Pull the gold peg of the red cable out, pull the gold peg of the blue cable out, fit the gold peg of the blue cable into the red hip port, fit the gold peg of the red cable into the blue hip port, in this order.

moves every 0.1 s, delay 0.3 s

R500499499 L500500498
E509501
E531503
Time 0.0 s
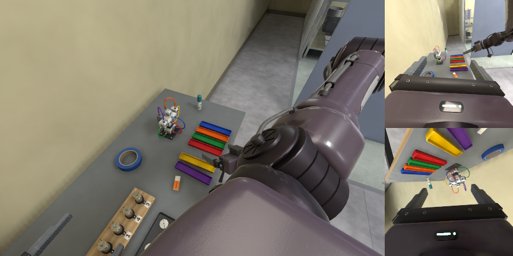C548 R524636347449550570415480452110e585542331 L455596272538507592590521461110e463614146 E447548

L500499499 E563507
E596510
E621513
E635514
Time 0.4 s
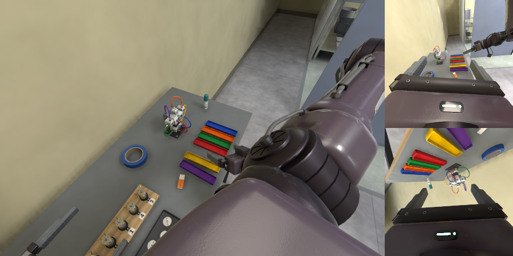C548 R532636345454550574411480458110e592542324 L458596275545507589587521455110e456614149 E451548

E636514
E624513
E600511
E566507
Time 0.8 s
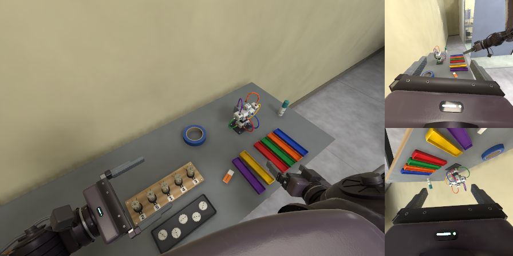C552 R592635309504550587403480516110e629541258 L491595293587507548546521414110e418612190 E486552

hold
hold
hold
hold
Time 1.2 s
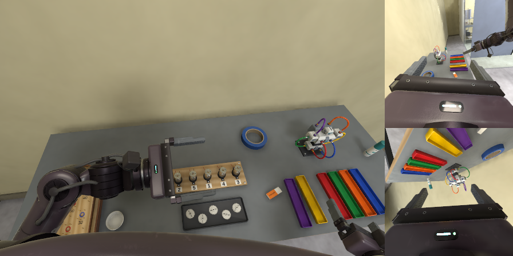C554 R613634275533550580414480547110e631540214 L513594294598507516514521403110e409612221 E505554

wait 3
B500498500
B499494500
B498488500
B498482500
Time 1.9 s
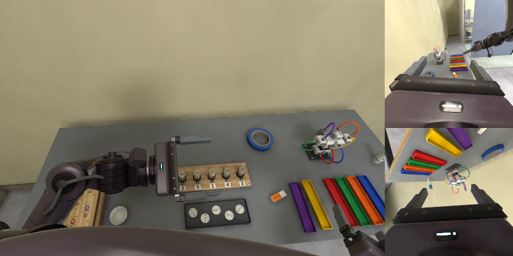C554 R614634272535550579416480550110e630540211 L514594293599507513512521403110e409612224 E507554

B497476499
B496470499
B495465500
B495460500
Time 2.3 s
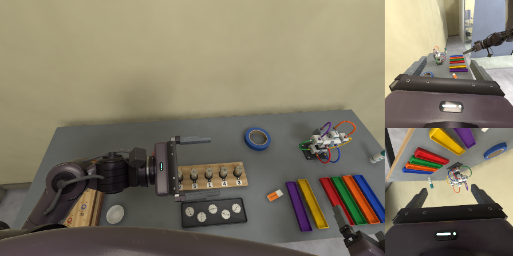C554 R614634272535550579416480550110e631540211 L515594293599507513512520403110e410612224 E507554

B494456499
B494452499
B493449499
B493446499
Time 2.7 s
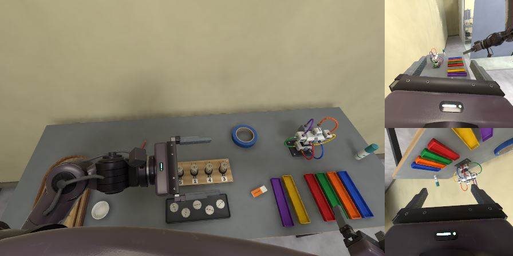C554 R614634272535550579416480550110e631540211 L515594293599507513512521403110e410612224 E507554

B492443499
B492440499
B492439499
B492439499
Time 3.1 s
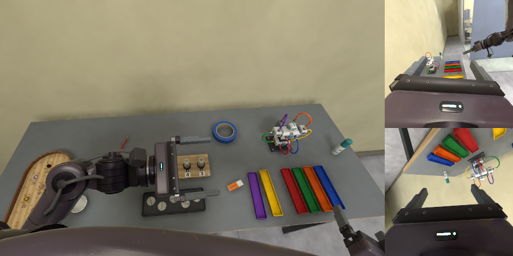C554 R614634272535550579416480550110e631540211 L515594293599507513512521403110e409612224 E507554

B492439499
R498499499 B492438499
B492439499
B492441499
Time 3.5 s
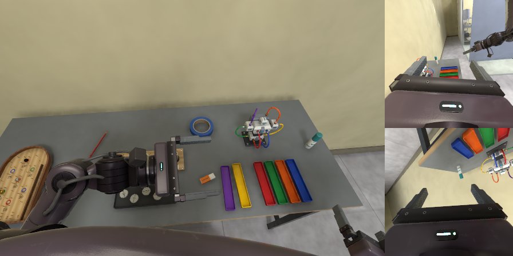C554 R614634272535550579416480550110e630540211 L514594293599507513512521403110e409612224 E507554

B492444499
B493446500
B494449500
B494453499
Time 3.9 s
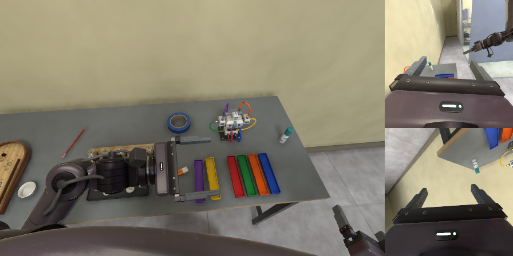C554 R614634272535550579416480550110e630540211 L514594293599507513512521403110e409612224 E507554

B494457499
B495461499
B495466499
B496472500
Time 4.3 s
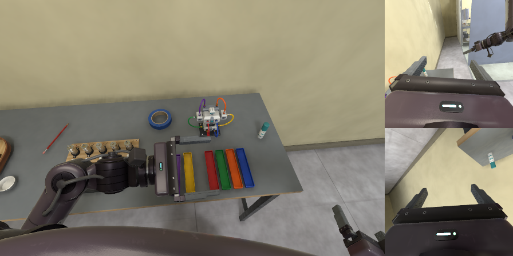C554 R613634272535550579416480550110e630540211 L514594294599507513512521403110e408612224 E507554

B497478500
B498483500
B499488500
hold
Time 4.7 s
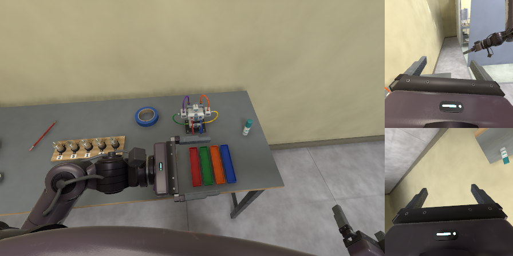C554 R613635272535550579416480550110e629540211 L514594294599507513512521403110e408612224 E507554

hold
hold
hold
hold
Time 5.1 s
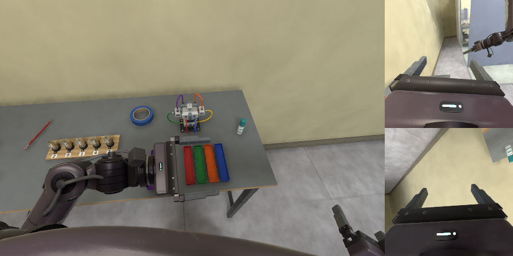C554 R613635272535550579416480550110e629540211 L514594294599507513512521403110e408612224 E507554

hold
R489500508498491495460 L497503503497498501460
R476500518497481489460 L492508508493496503460
R467501524496475485460 L488512512489495504460
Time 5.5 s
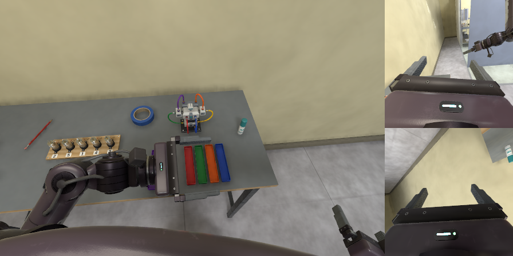C554 R614634272535550579416480550110e631540211 L515594293599507513512521403110e409612224 E507554

R463501527495472483500e501501507 L486514515487493504500
R462501528495471482460e500500505 L484516517486492505460
R461502528496471481460e501500501 L483518519485491505460
R461501528497471480460 L483518519485490504460
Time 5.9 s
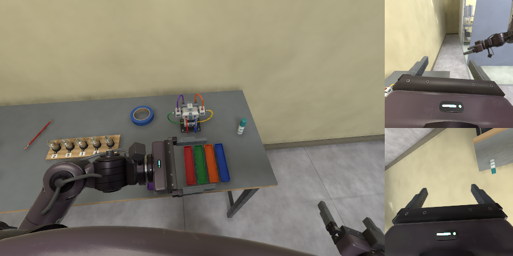C554 R605635279522549584404495528105e631541212 L512597297598512517516511402095e408611224 E507554

R461502527498472480460 L483518519485489504460
R461502527498472480460 L483518518485489504460
R461502528499472479500 L483519519485489504460
R461502528500472479500 L482519519486488503500
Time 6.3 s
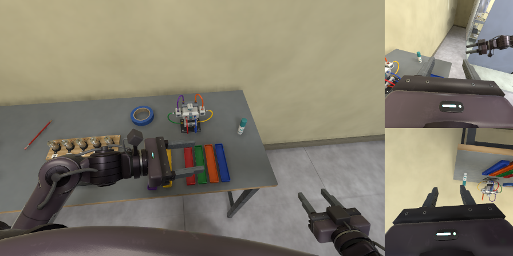C554 R586636293496552585407529478040e632543215 L504606306593525527531488406060e407610225 E507554

R461503527501473478500 L482518519487488503500
R461503527501473478500 L483518518487488503500e503504506
R461503528502474478500 L483518519487487502500
R461502528503474478500 L482517519488487502500
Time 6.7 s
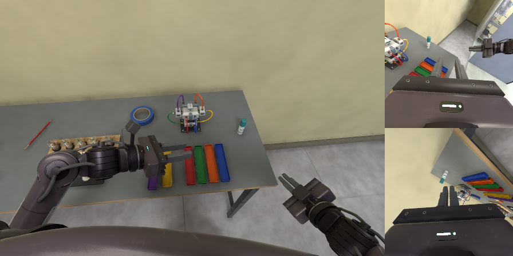C554 R571638304480556580433552447004e633548218 L498614314586536535546471416023e406610226 E507554

R461503528504473478500 L482518519489487502500
R461503527504474478500 L482518518489486502500
R461503527505474479500e488520549 L482518518489485502500
R461502527506474479500 L482518519489485501500
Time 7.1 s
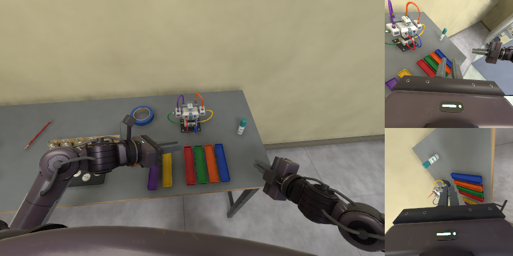C554 R551639319468563571486571431004e632563235 L489623324576548544564457436013e407612229 E507554

R462503528506474478500 L482518518490485501500
R462503528506475479500 L482517518491484501500
R462503527507475479500 L482517518491484501500
R462503527507475479500 L483517517491484501500e510507508
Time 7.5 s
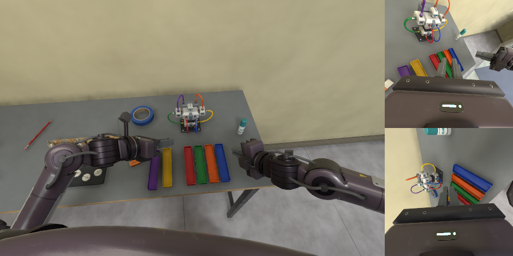C554 R536641330463568563532573440004e628569251 L482630332566556550575450457013e408613231 E507554

R462503527507475480500 L483517516492484501500
R464502526508475481500e461492544 L485515514493486501500
R467502524507477481500 L487511512495488501500
R474501519506482485500 L491508508496491501500
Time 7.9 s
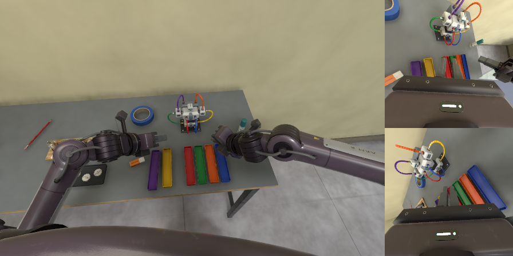C554 R520643343463574556573561468004e614573273 L474638340552565556583446484013e411615234 E507554

R481500513504487489500 L494506505497493501500
R491500506502493494500 L498502502
L500500500500499500500
hold
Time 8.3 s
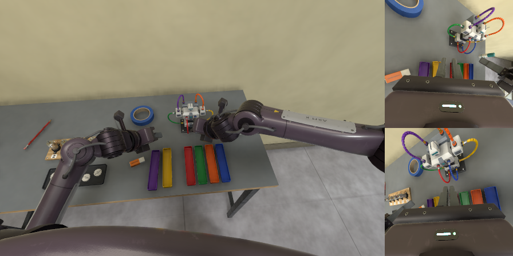C554 R505644353465578552592539503004e598569290 L469644345541570558585447505013e414617235 E507554

hold
hold
hold
L500499498
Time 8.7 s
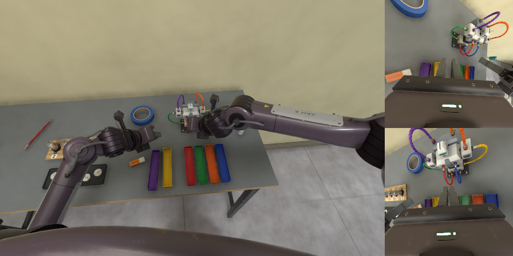C554 R502644355466579551594534509004e594568292 L468645346539571558584447508013e415617236 E507554

R501499498
hold
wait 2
R500508504
R499516509
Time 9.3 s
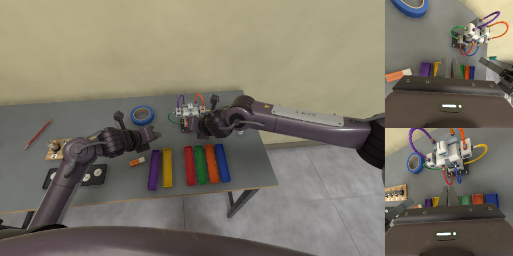C554 R502644355466579551594534509004e595569292 L468645346539571558584447508013e414617236 E507554

R498519511501499500500
R498519512
R498518512
R497517510500500501509
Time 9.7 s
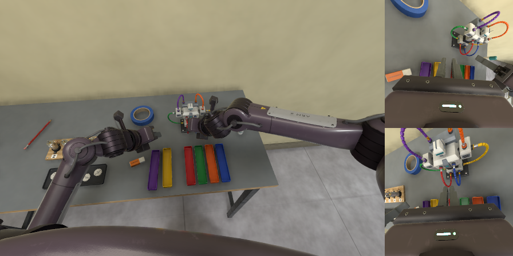C554 R502650359466579551594534510004e592571293 L468645346539571558584447508013e414617236 E507554

R496515509
R496514509
R495513508
R495512507
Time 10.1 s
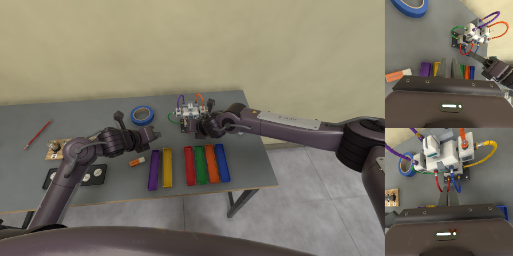C554 R501657364466579551593534510004e588574294 L468645346539571558584447508013e414617236 E507554

R495510506
R495509505
R496508505
R497507504
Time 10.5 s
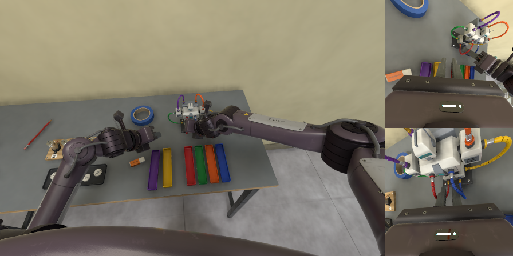C554 R498664368466579551593534510013e581578295 L468645346539571558584447508013e415617236 E507554

R498506503
R499505502
R500503501
hold
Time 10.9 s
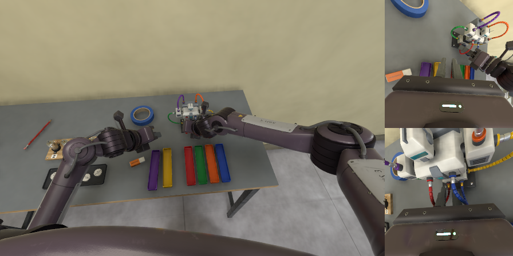C554 R496667370466579551593535510013e578579295 L468645346539571558584447508013e415617236 E507554

hold
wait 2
R501499499500500500487
hold
hold
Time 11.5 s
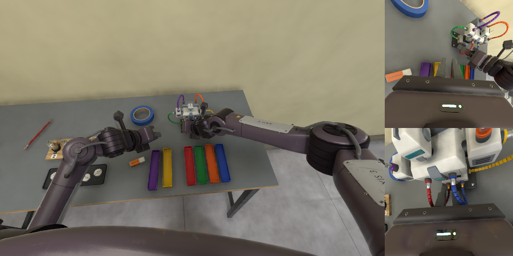C554 R496669371466579551593534510013e576580295 L468645346539571558584447508013e415617236 E507554

hold
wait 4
R501499497
R501499495
R502499493
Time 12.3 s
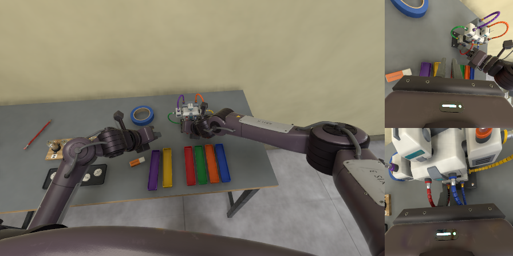C554 R496669371466579551593534510005e576580295 L468645346539571558584447508013e415617236 E507554

R502499491
R502497493
R502494496
R504487495500500501500
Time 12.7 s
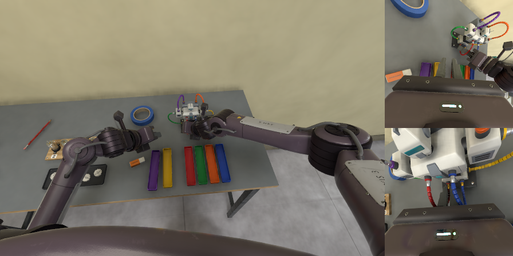C554 R496668369466579551593535510005e577580295 L468645346539571558584447508013e415617235 E507554

R507479493500500503500
R510474493499500505500
R511471494499500506500 L503499499
R510470496500500506500 L511503503
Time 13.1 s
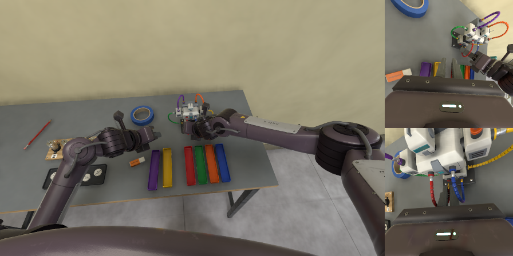C554 R497664367465578551593535510005e580579294 L468645346539571558584447508013e415617236 E507554

R509472497500500506500e518488495 L520508508
R513477499499500506500e518489494 L526512511
R518482502499500506500e518493492 L528512512
R521490505499500505500e515496492 L529512512
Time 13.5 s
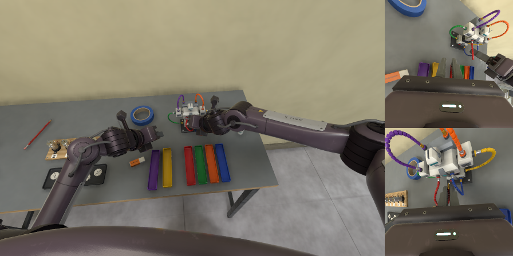C554 R501652365458575551590544509005e590575292 L471646348539571558584447508013e415617237 E507554

R521496508500500504500 L528511512
R518501509500500503500 L524510510
R513503508 L520508508
R507502504 L511504504
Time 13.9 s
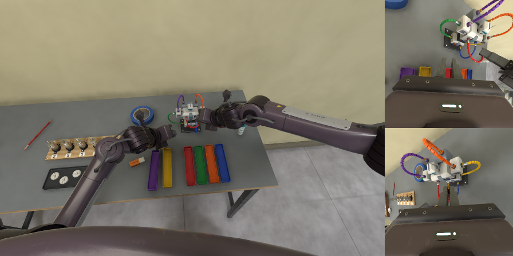C554 R509646367452572550586551508005e598571289 L483652353539571558585447508013e421620243 E507554

hold
hold
hold
L508504506
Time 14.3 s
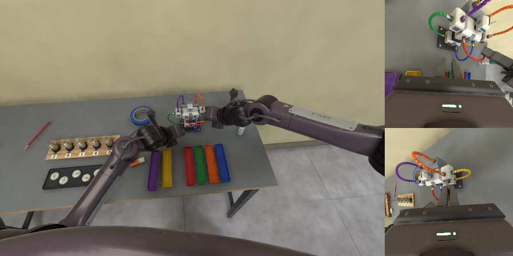C554 R513647370451572550585553508005e600571287 L490655357539571558585447508013e425621247 E507554

L517508513e515503516
R500500500500500501500 L520510515
L519512515
L516512514500499500500
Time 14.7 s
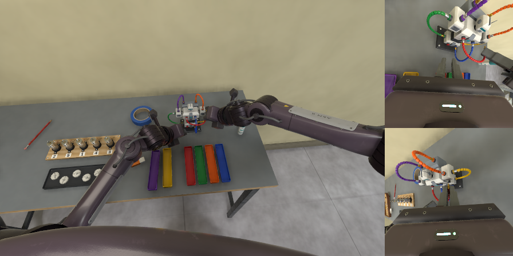C554 R514647370451572550585552508005e601571287 L493657359539571558584447508013e426621249 E507554

L512511512
L510510510
L508509509
L506508507
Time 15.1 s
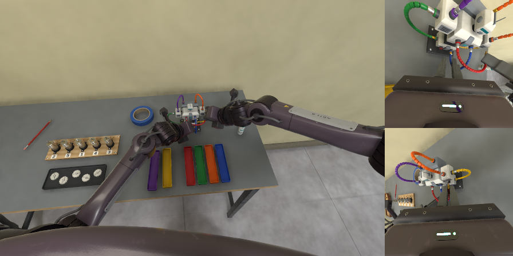C554 R513647370450571550584553508005e600572287 L501663366538572558584447509013e432621257 E507554

L505507506
L503506504
L502504503
L501502501
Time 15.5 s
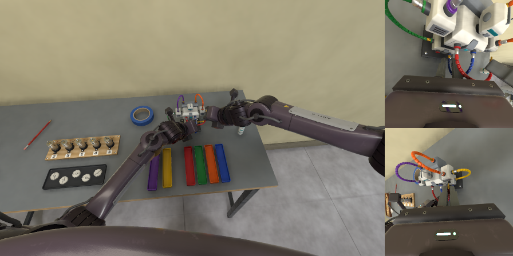C554 R513647370450571550584553508005e600572287 L504667370538571559584447509013e435621261 E507554

hold
hold
hold
hold
L499499499500500500487
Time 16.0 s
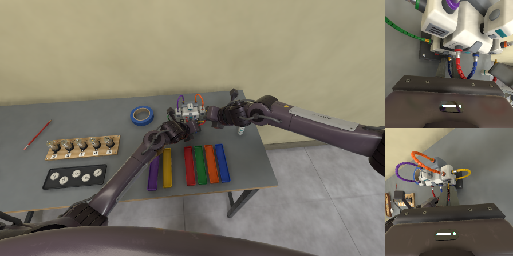C554 R513647370450571550584553508005e600572287 L504668371538571559584447509013e436621263 E507554

hold
hold
hold
hold
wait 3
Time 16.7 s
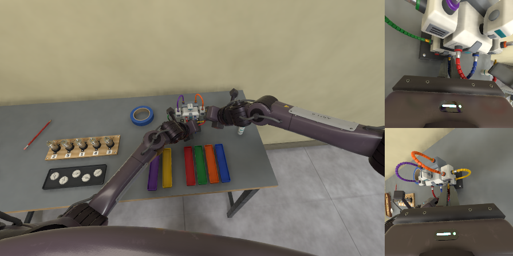C554 R513647370450571550584553508005e600572287 L504668371538571559584447509005e436621263 E507554

L500499497
L500499495
L500500493
L500499492500501500500
L499498493
L497497496
L494496497
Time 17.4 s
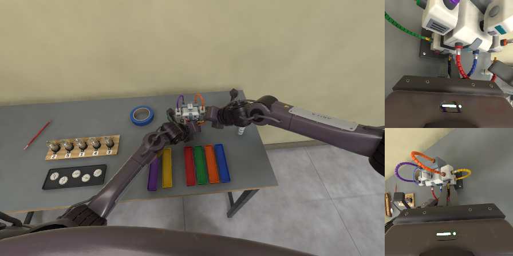C555 R513647370450571550584553508005e600572287 L505668370539571559584447509005e435621261 E507554

L491496497e499501495
L489497497
L489498497
L489501499
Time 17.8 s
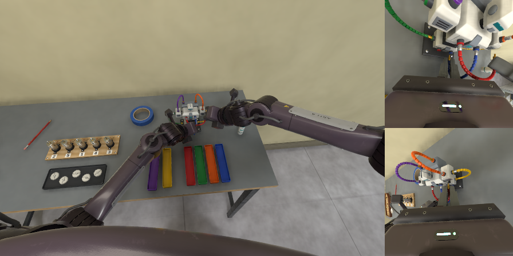C554 R513647370450571550584553508005e600572287 L503667368539571558584447508005e434621260 E507554

L490503500
L493503501
L496502501
L498501501
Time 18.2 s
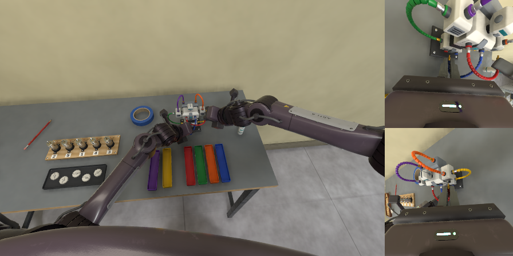C554 R513647370450571550584553508005e600572287 L497668368539571558584447508005e432621258 E507554

L499500501
L499499501
L499498502
L499499503
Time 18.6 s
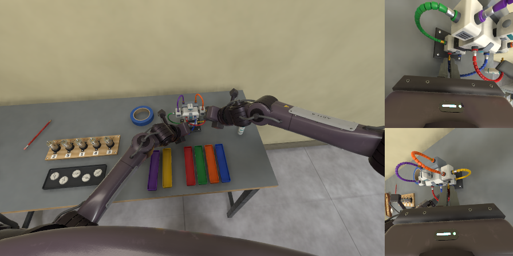C554 R513647370450571550584553508005e600572287 L496669369539571558584447509005e431621258 E507554

L499499504
hold
hold
L498498504
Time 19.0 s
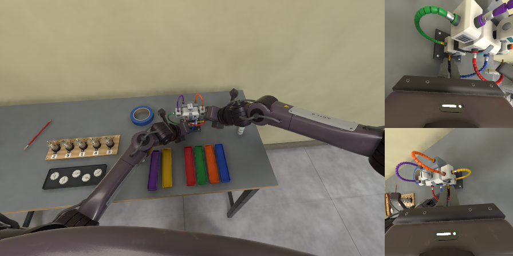C554 R513647370450571550584553508005e600572287 L496669370539572558584447508005e432621259 E507554

L498498505
L498498505
L498499505
hold
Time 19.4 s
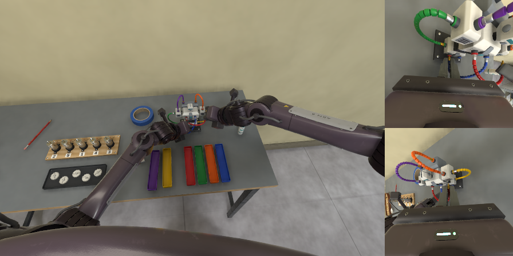C554 R513647370450571550584553508005e600572287 L496668370539572558584447508005e432621260 E507554

hold
L499499501
L499499499
L499499498
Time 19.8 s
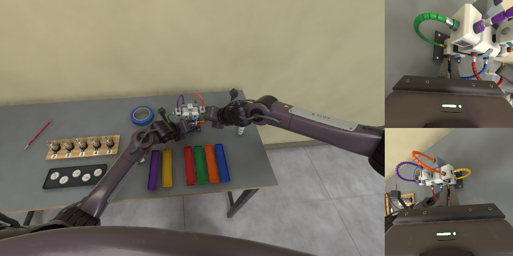C554 R513647370450571550584553508005e600572288 L496668371539572558584447508005e432621261 E507554

hold
hold
L499499499
L499500500500500500510
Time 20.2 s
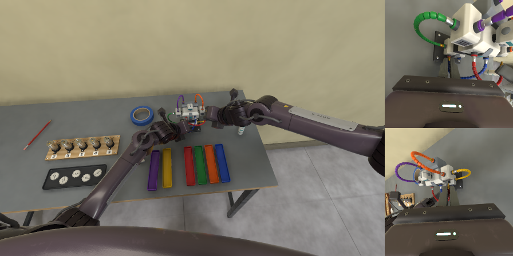C555 R513647370450571550584553508005e600572287 L496668370539571558584447508005e432621260 E507554

L499500500500500500508
hold
hold
hold
hold
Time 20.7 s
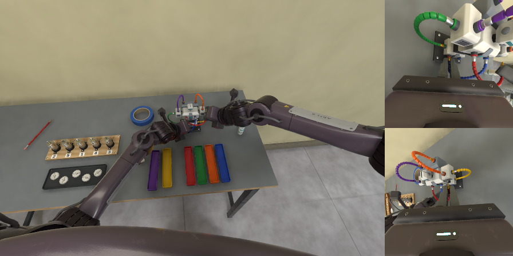C554 R513647370450571550584553508005e600572287 L496668371539571558584447508005e432621260 E507554

hold
hold
hold
hold
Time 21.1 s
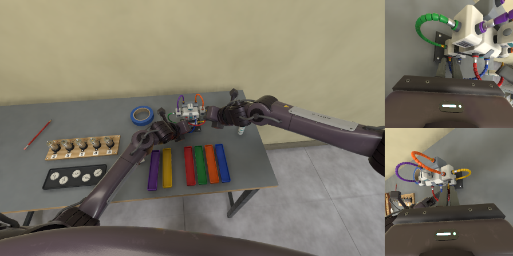C554 R513647370450571550584553508005e600572287 L496669371539571558584447508013e432621260 E507554

L497492493
R500501498 L492485487
R497508495501500498500 L489483484
R494516493501500497500 L487483484e493501486
R492521494500500497500 L486482483
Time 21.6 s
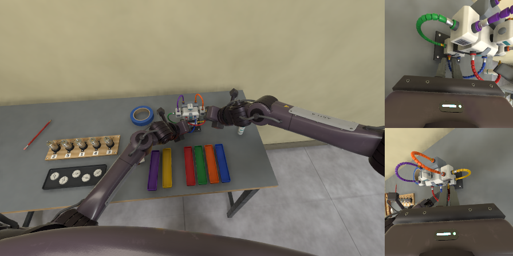C555 R513648370450571550584553508005e600572287 L494665368539571558584447508013e430621257 E507554

R491522496500500497500 L485482483500500500540
R490520498501500496500 L483483483500500500540
R490519500501500495500 L481483481500500500540
R491517501501500496500 L479482480500500500540
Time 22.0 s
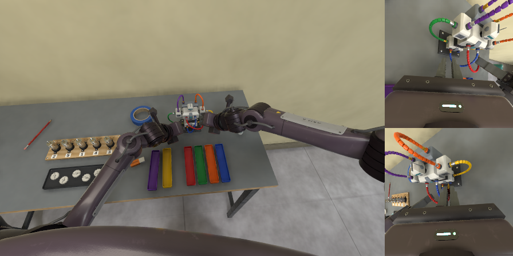C554 R511655368453573550586550509005e598574288 L489659362539571558584447508013e427621252 E507554

R491514500500500497500 L478483480500500500540
R493512500500500497500 L476484480500500500540e490497483
R495510501 L476485480500500500529
R497508501 L479488483
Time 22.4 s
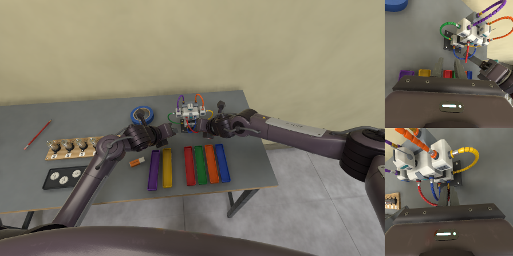C554 R506664369458575550589544509005e589579291 L479650353539571559584447509041e419619242 E507554

R498506501 L484492488
R499503501 L492496493
hold
R500499501
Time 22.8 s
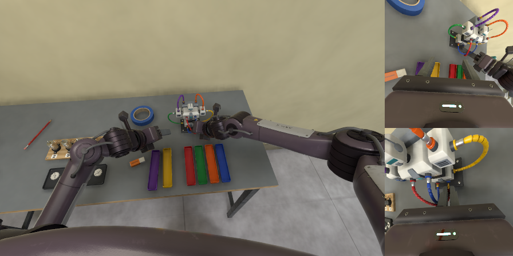C554 R504668370459576550590542509005e586581292 L470645346539571559584447509070e415617236 E507554

R500499502
R501499503
R501499504
hold
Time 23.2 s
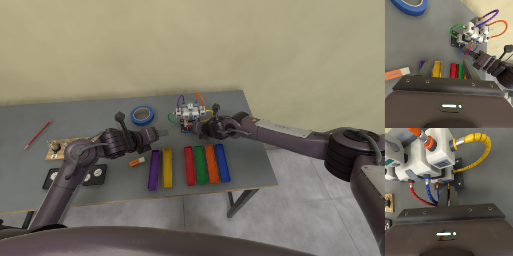C554 R504669370459576550590542509005e585581292 L469645345539571559584447509070e414617235 E507554

hold
R501499502
hold
hold
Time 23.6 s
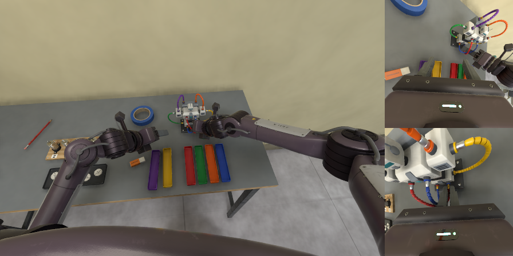C554 R504669371459576550590542509005e584581292 L469645345539571559584447509070e414617236 E507554

R501499503
R501498504
R501498505
R501498506 L500499500
hold
R501498504
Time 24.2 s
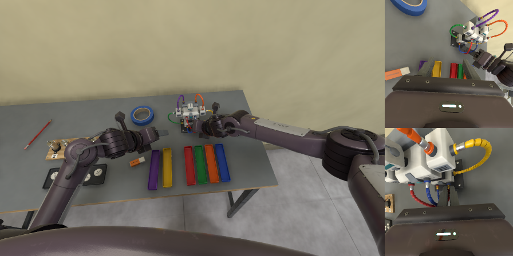C554 R504669372459576550590542510005e584581293 L469645345539571559584447509070e414617236 E507554

R501499502
R501499499
hold
hold
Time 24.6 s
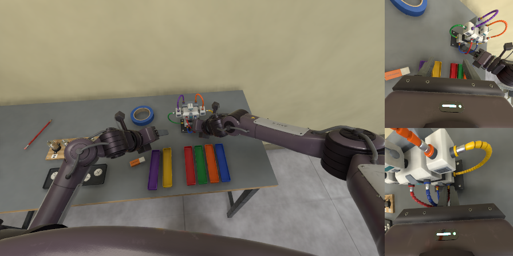C554 R504669372459576550590542509005e583581293 L469645346539571559584447509070e414617236 E507554

hold
R501499502
R501498504
R501499503
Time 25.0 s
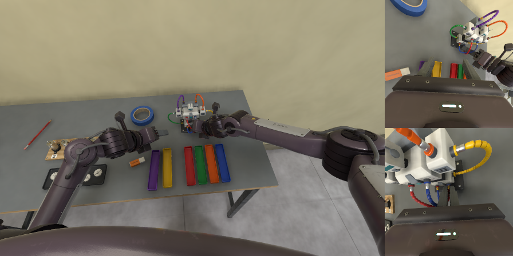C554 R504669372459576550590542509005e584581292 L469645345539571559584447509070e414617235 E507554

R500499501501501500510
R500499500501501500508
hold
hold
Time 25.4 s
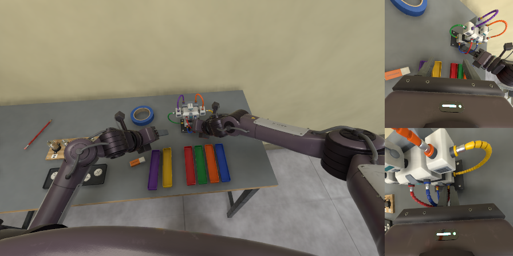C554 R504669372459576550590542509005e583581293 L469645346539571559584447509070e414617236 E507554

R501498497
R505491493
R510483488
R513479485
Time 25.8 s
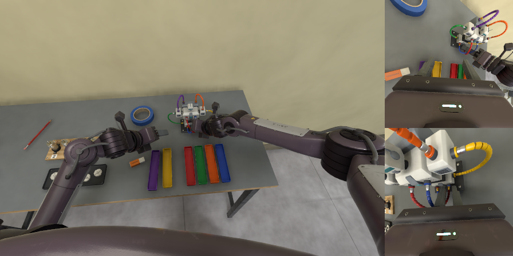C554 R504669372459576551590542509013e584581292 L469645345539571559584447509070e414617235 E507554

R516478484e523486494
R517478484e524486492
R518478483500500500540e524487490
R520478482500500500540e525486488
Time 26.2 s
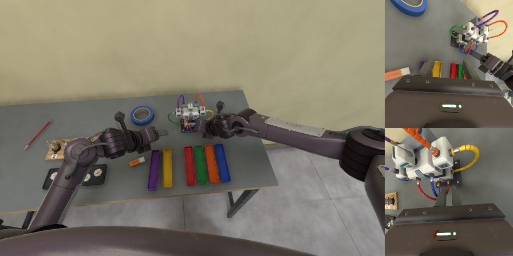C554 R508661367459576551590542509013e591578290 L469645345539571559584447509070e414617235 E507554

R523476482500500500540
R526478480500499500540
R527478481500499500540
R524482484499500500536
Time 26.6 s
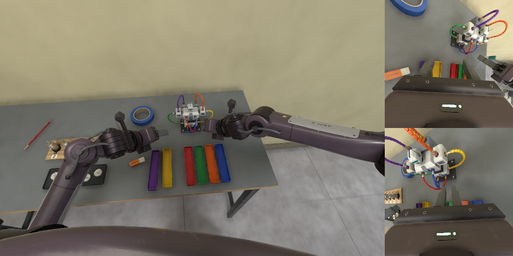C554 R518651359460576551590542509020e606570284 L469645345539571559584447509070e414617235 E507554

R518487488
R509494493
R503498498
hold
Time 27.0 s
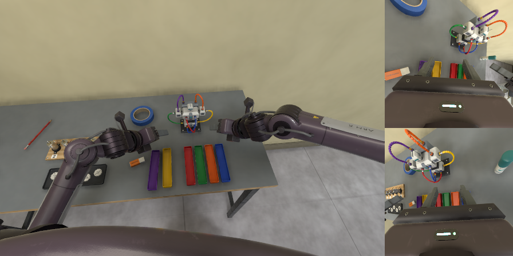C554 R528643353459576551590542509063e614566277 L469645345539571559584447509070e414617236 E507554

hold
hold
hold
hold
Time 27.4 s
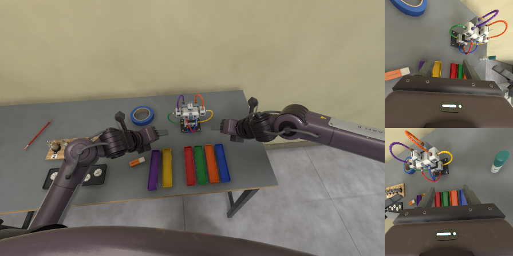C554 R529642352459576550590542509070e616565275 L469645345539571559584447509070e414617236 E507554

hold
hold
hold
hold
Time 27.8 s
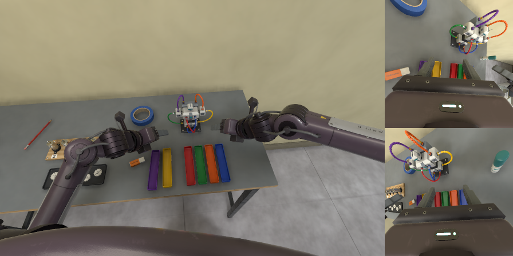C554 R529642352459576550590542509070e616565275 L469645345539571559584447509070e414617236 E507554

hold
hold
hold
hold
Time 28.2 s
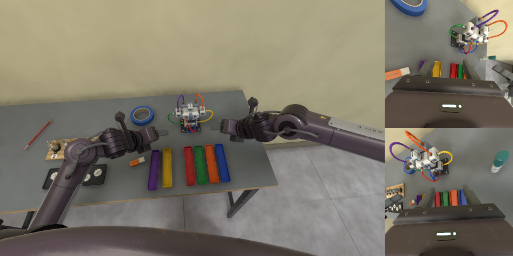C554 R529642352459576550590542509070e616565275 L469645345539571559584447509070e414617236 E507554

done
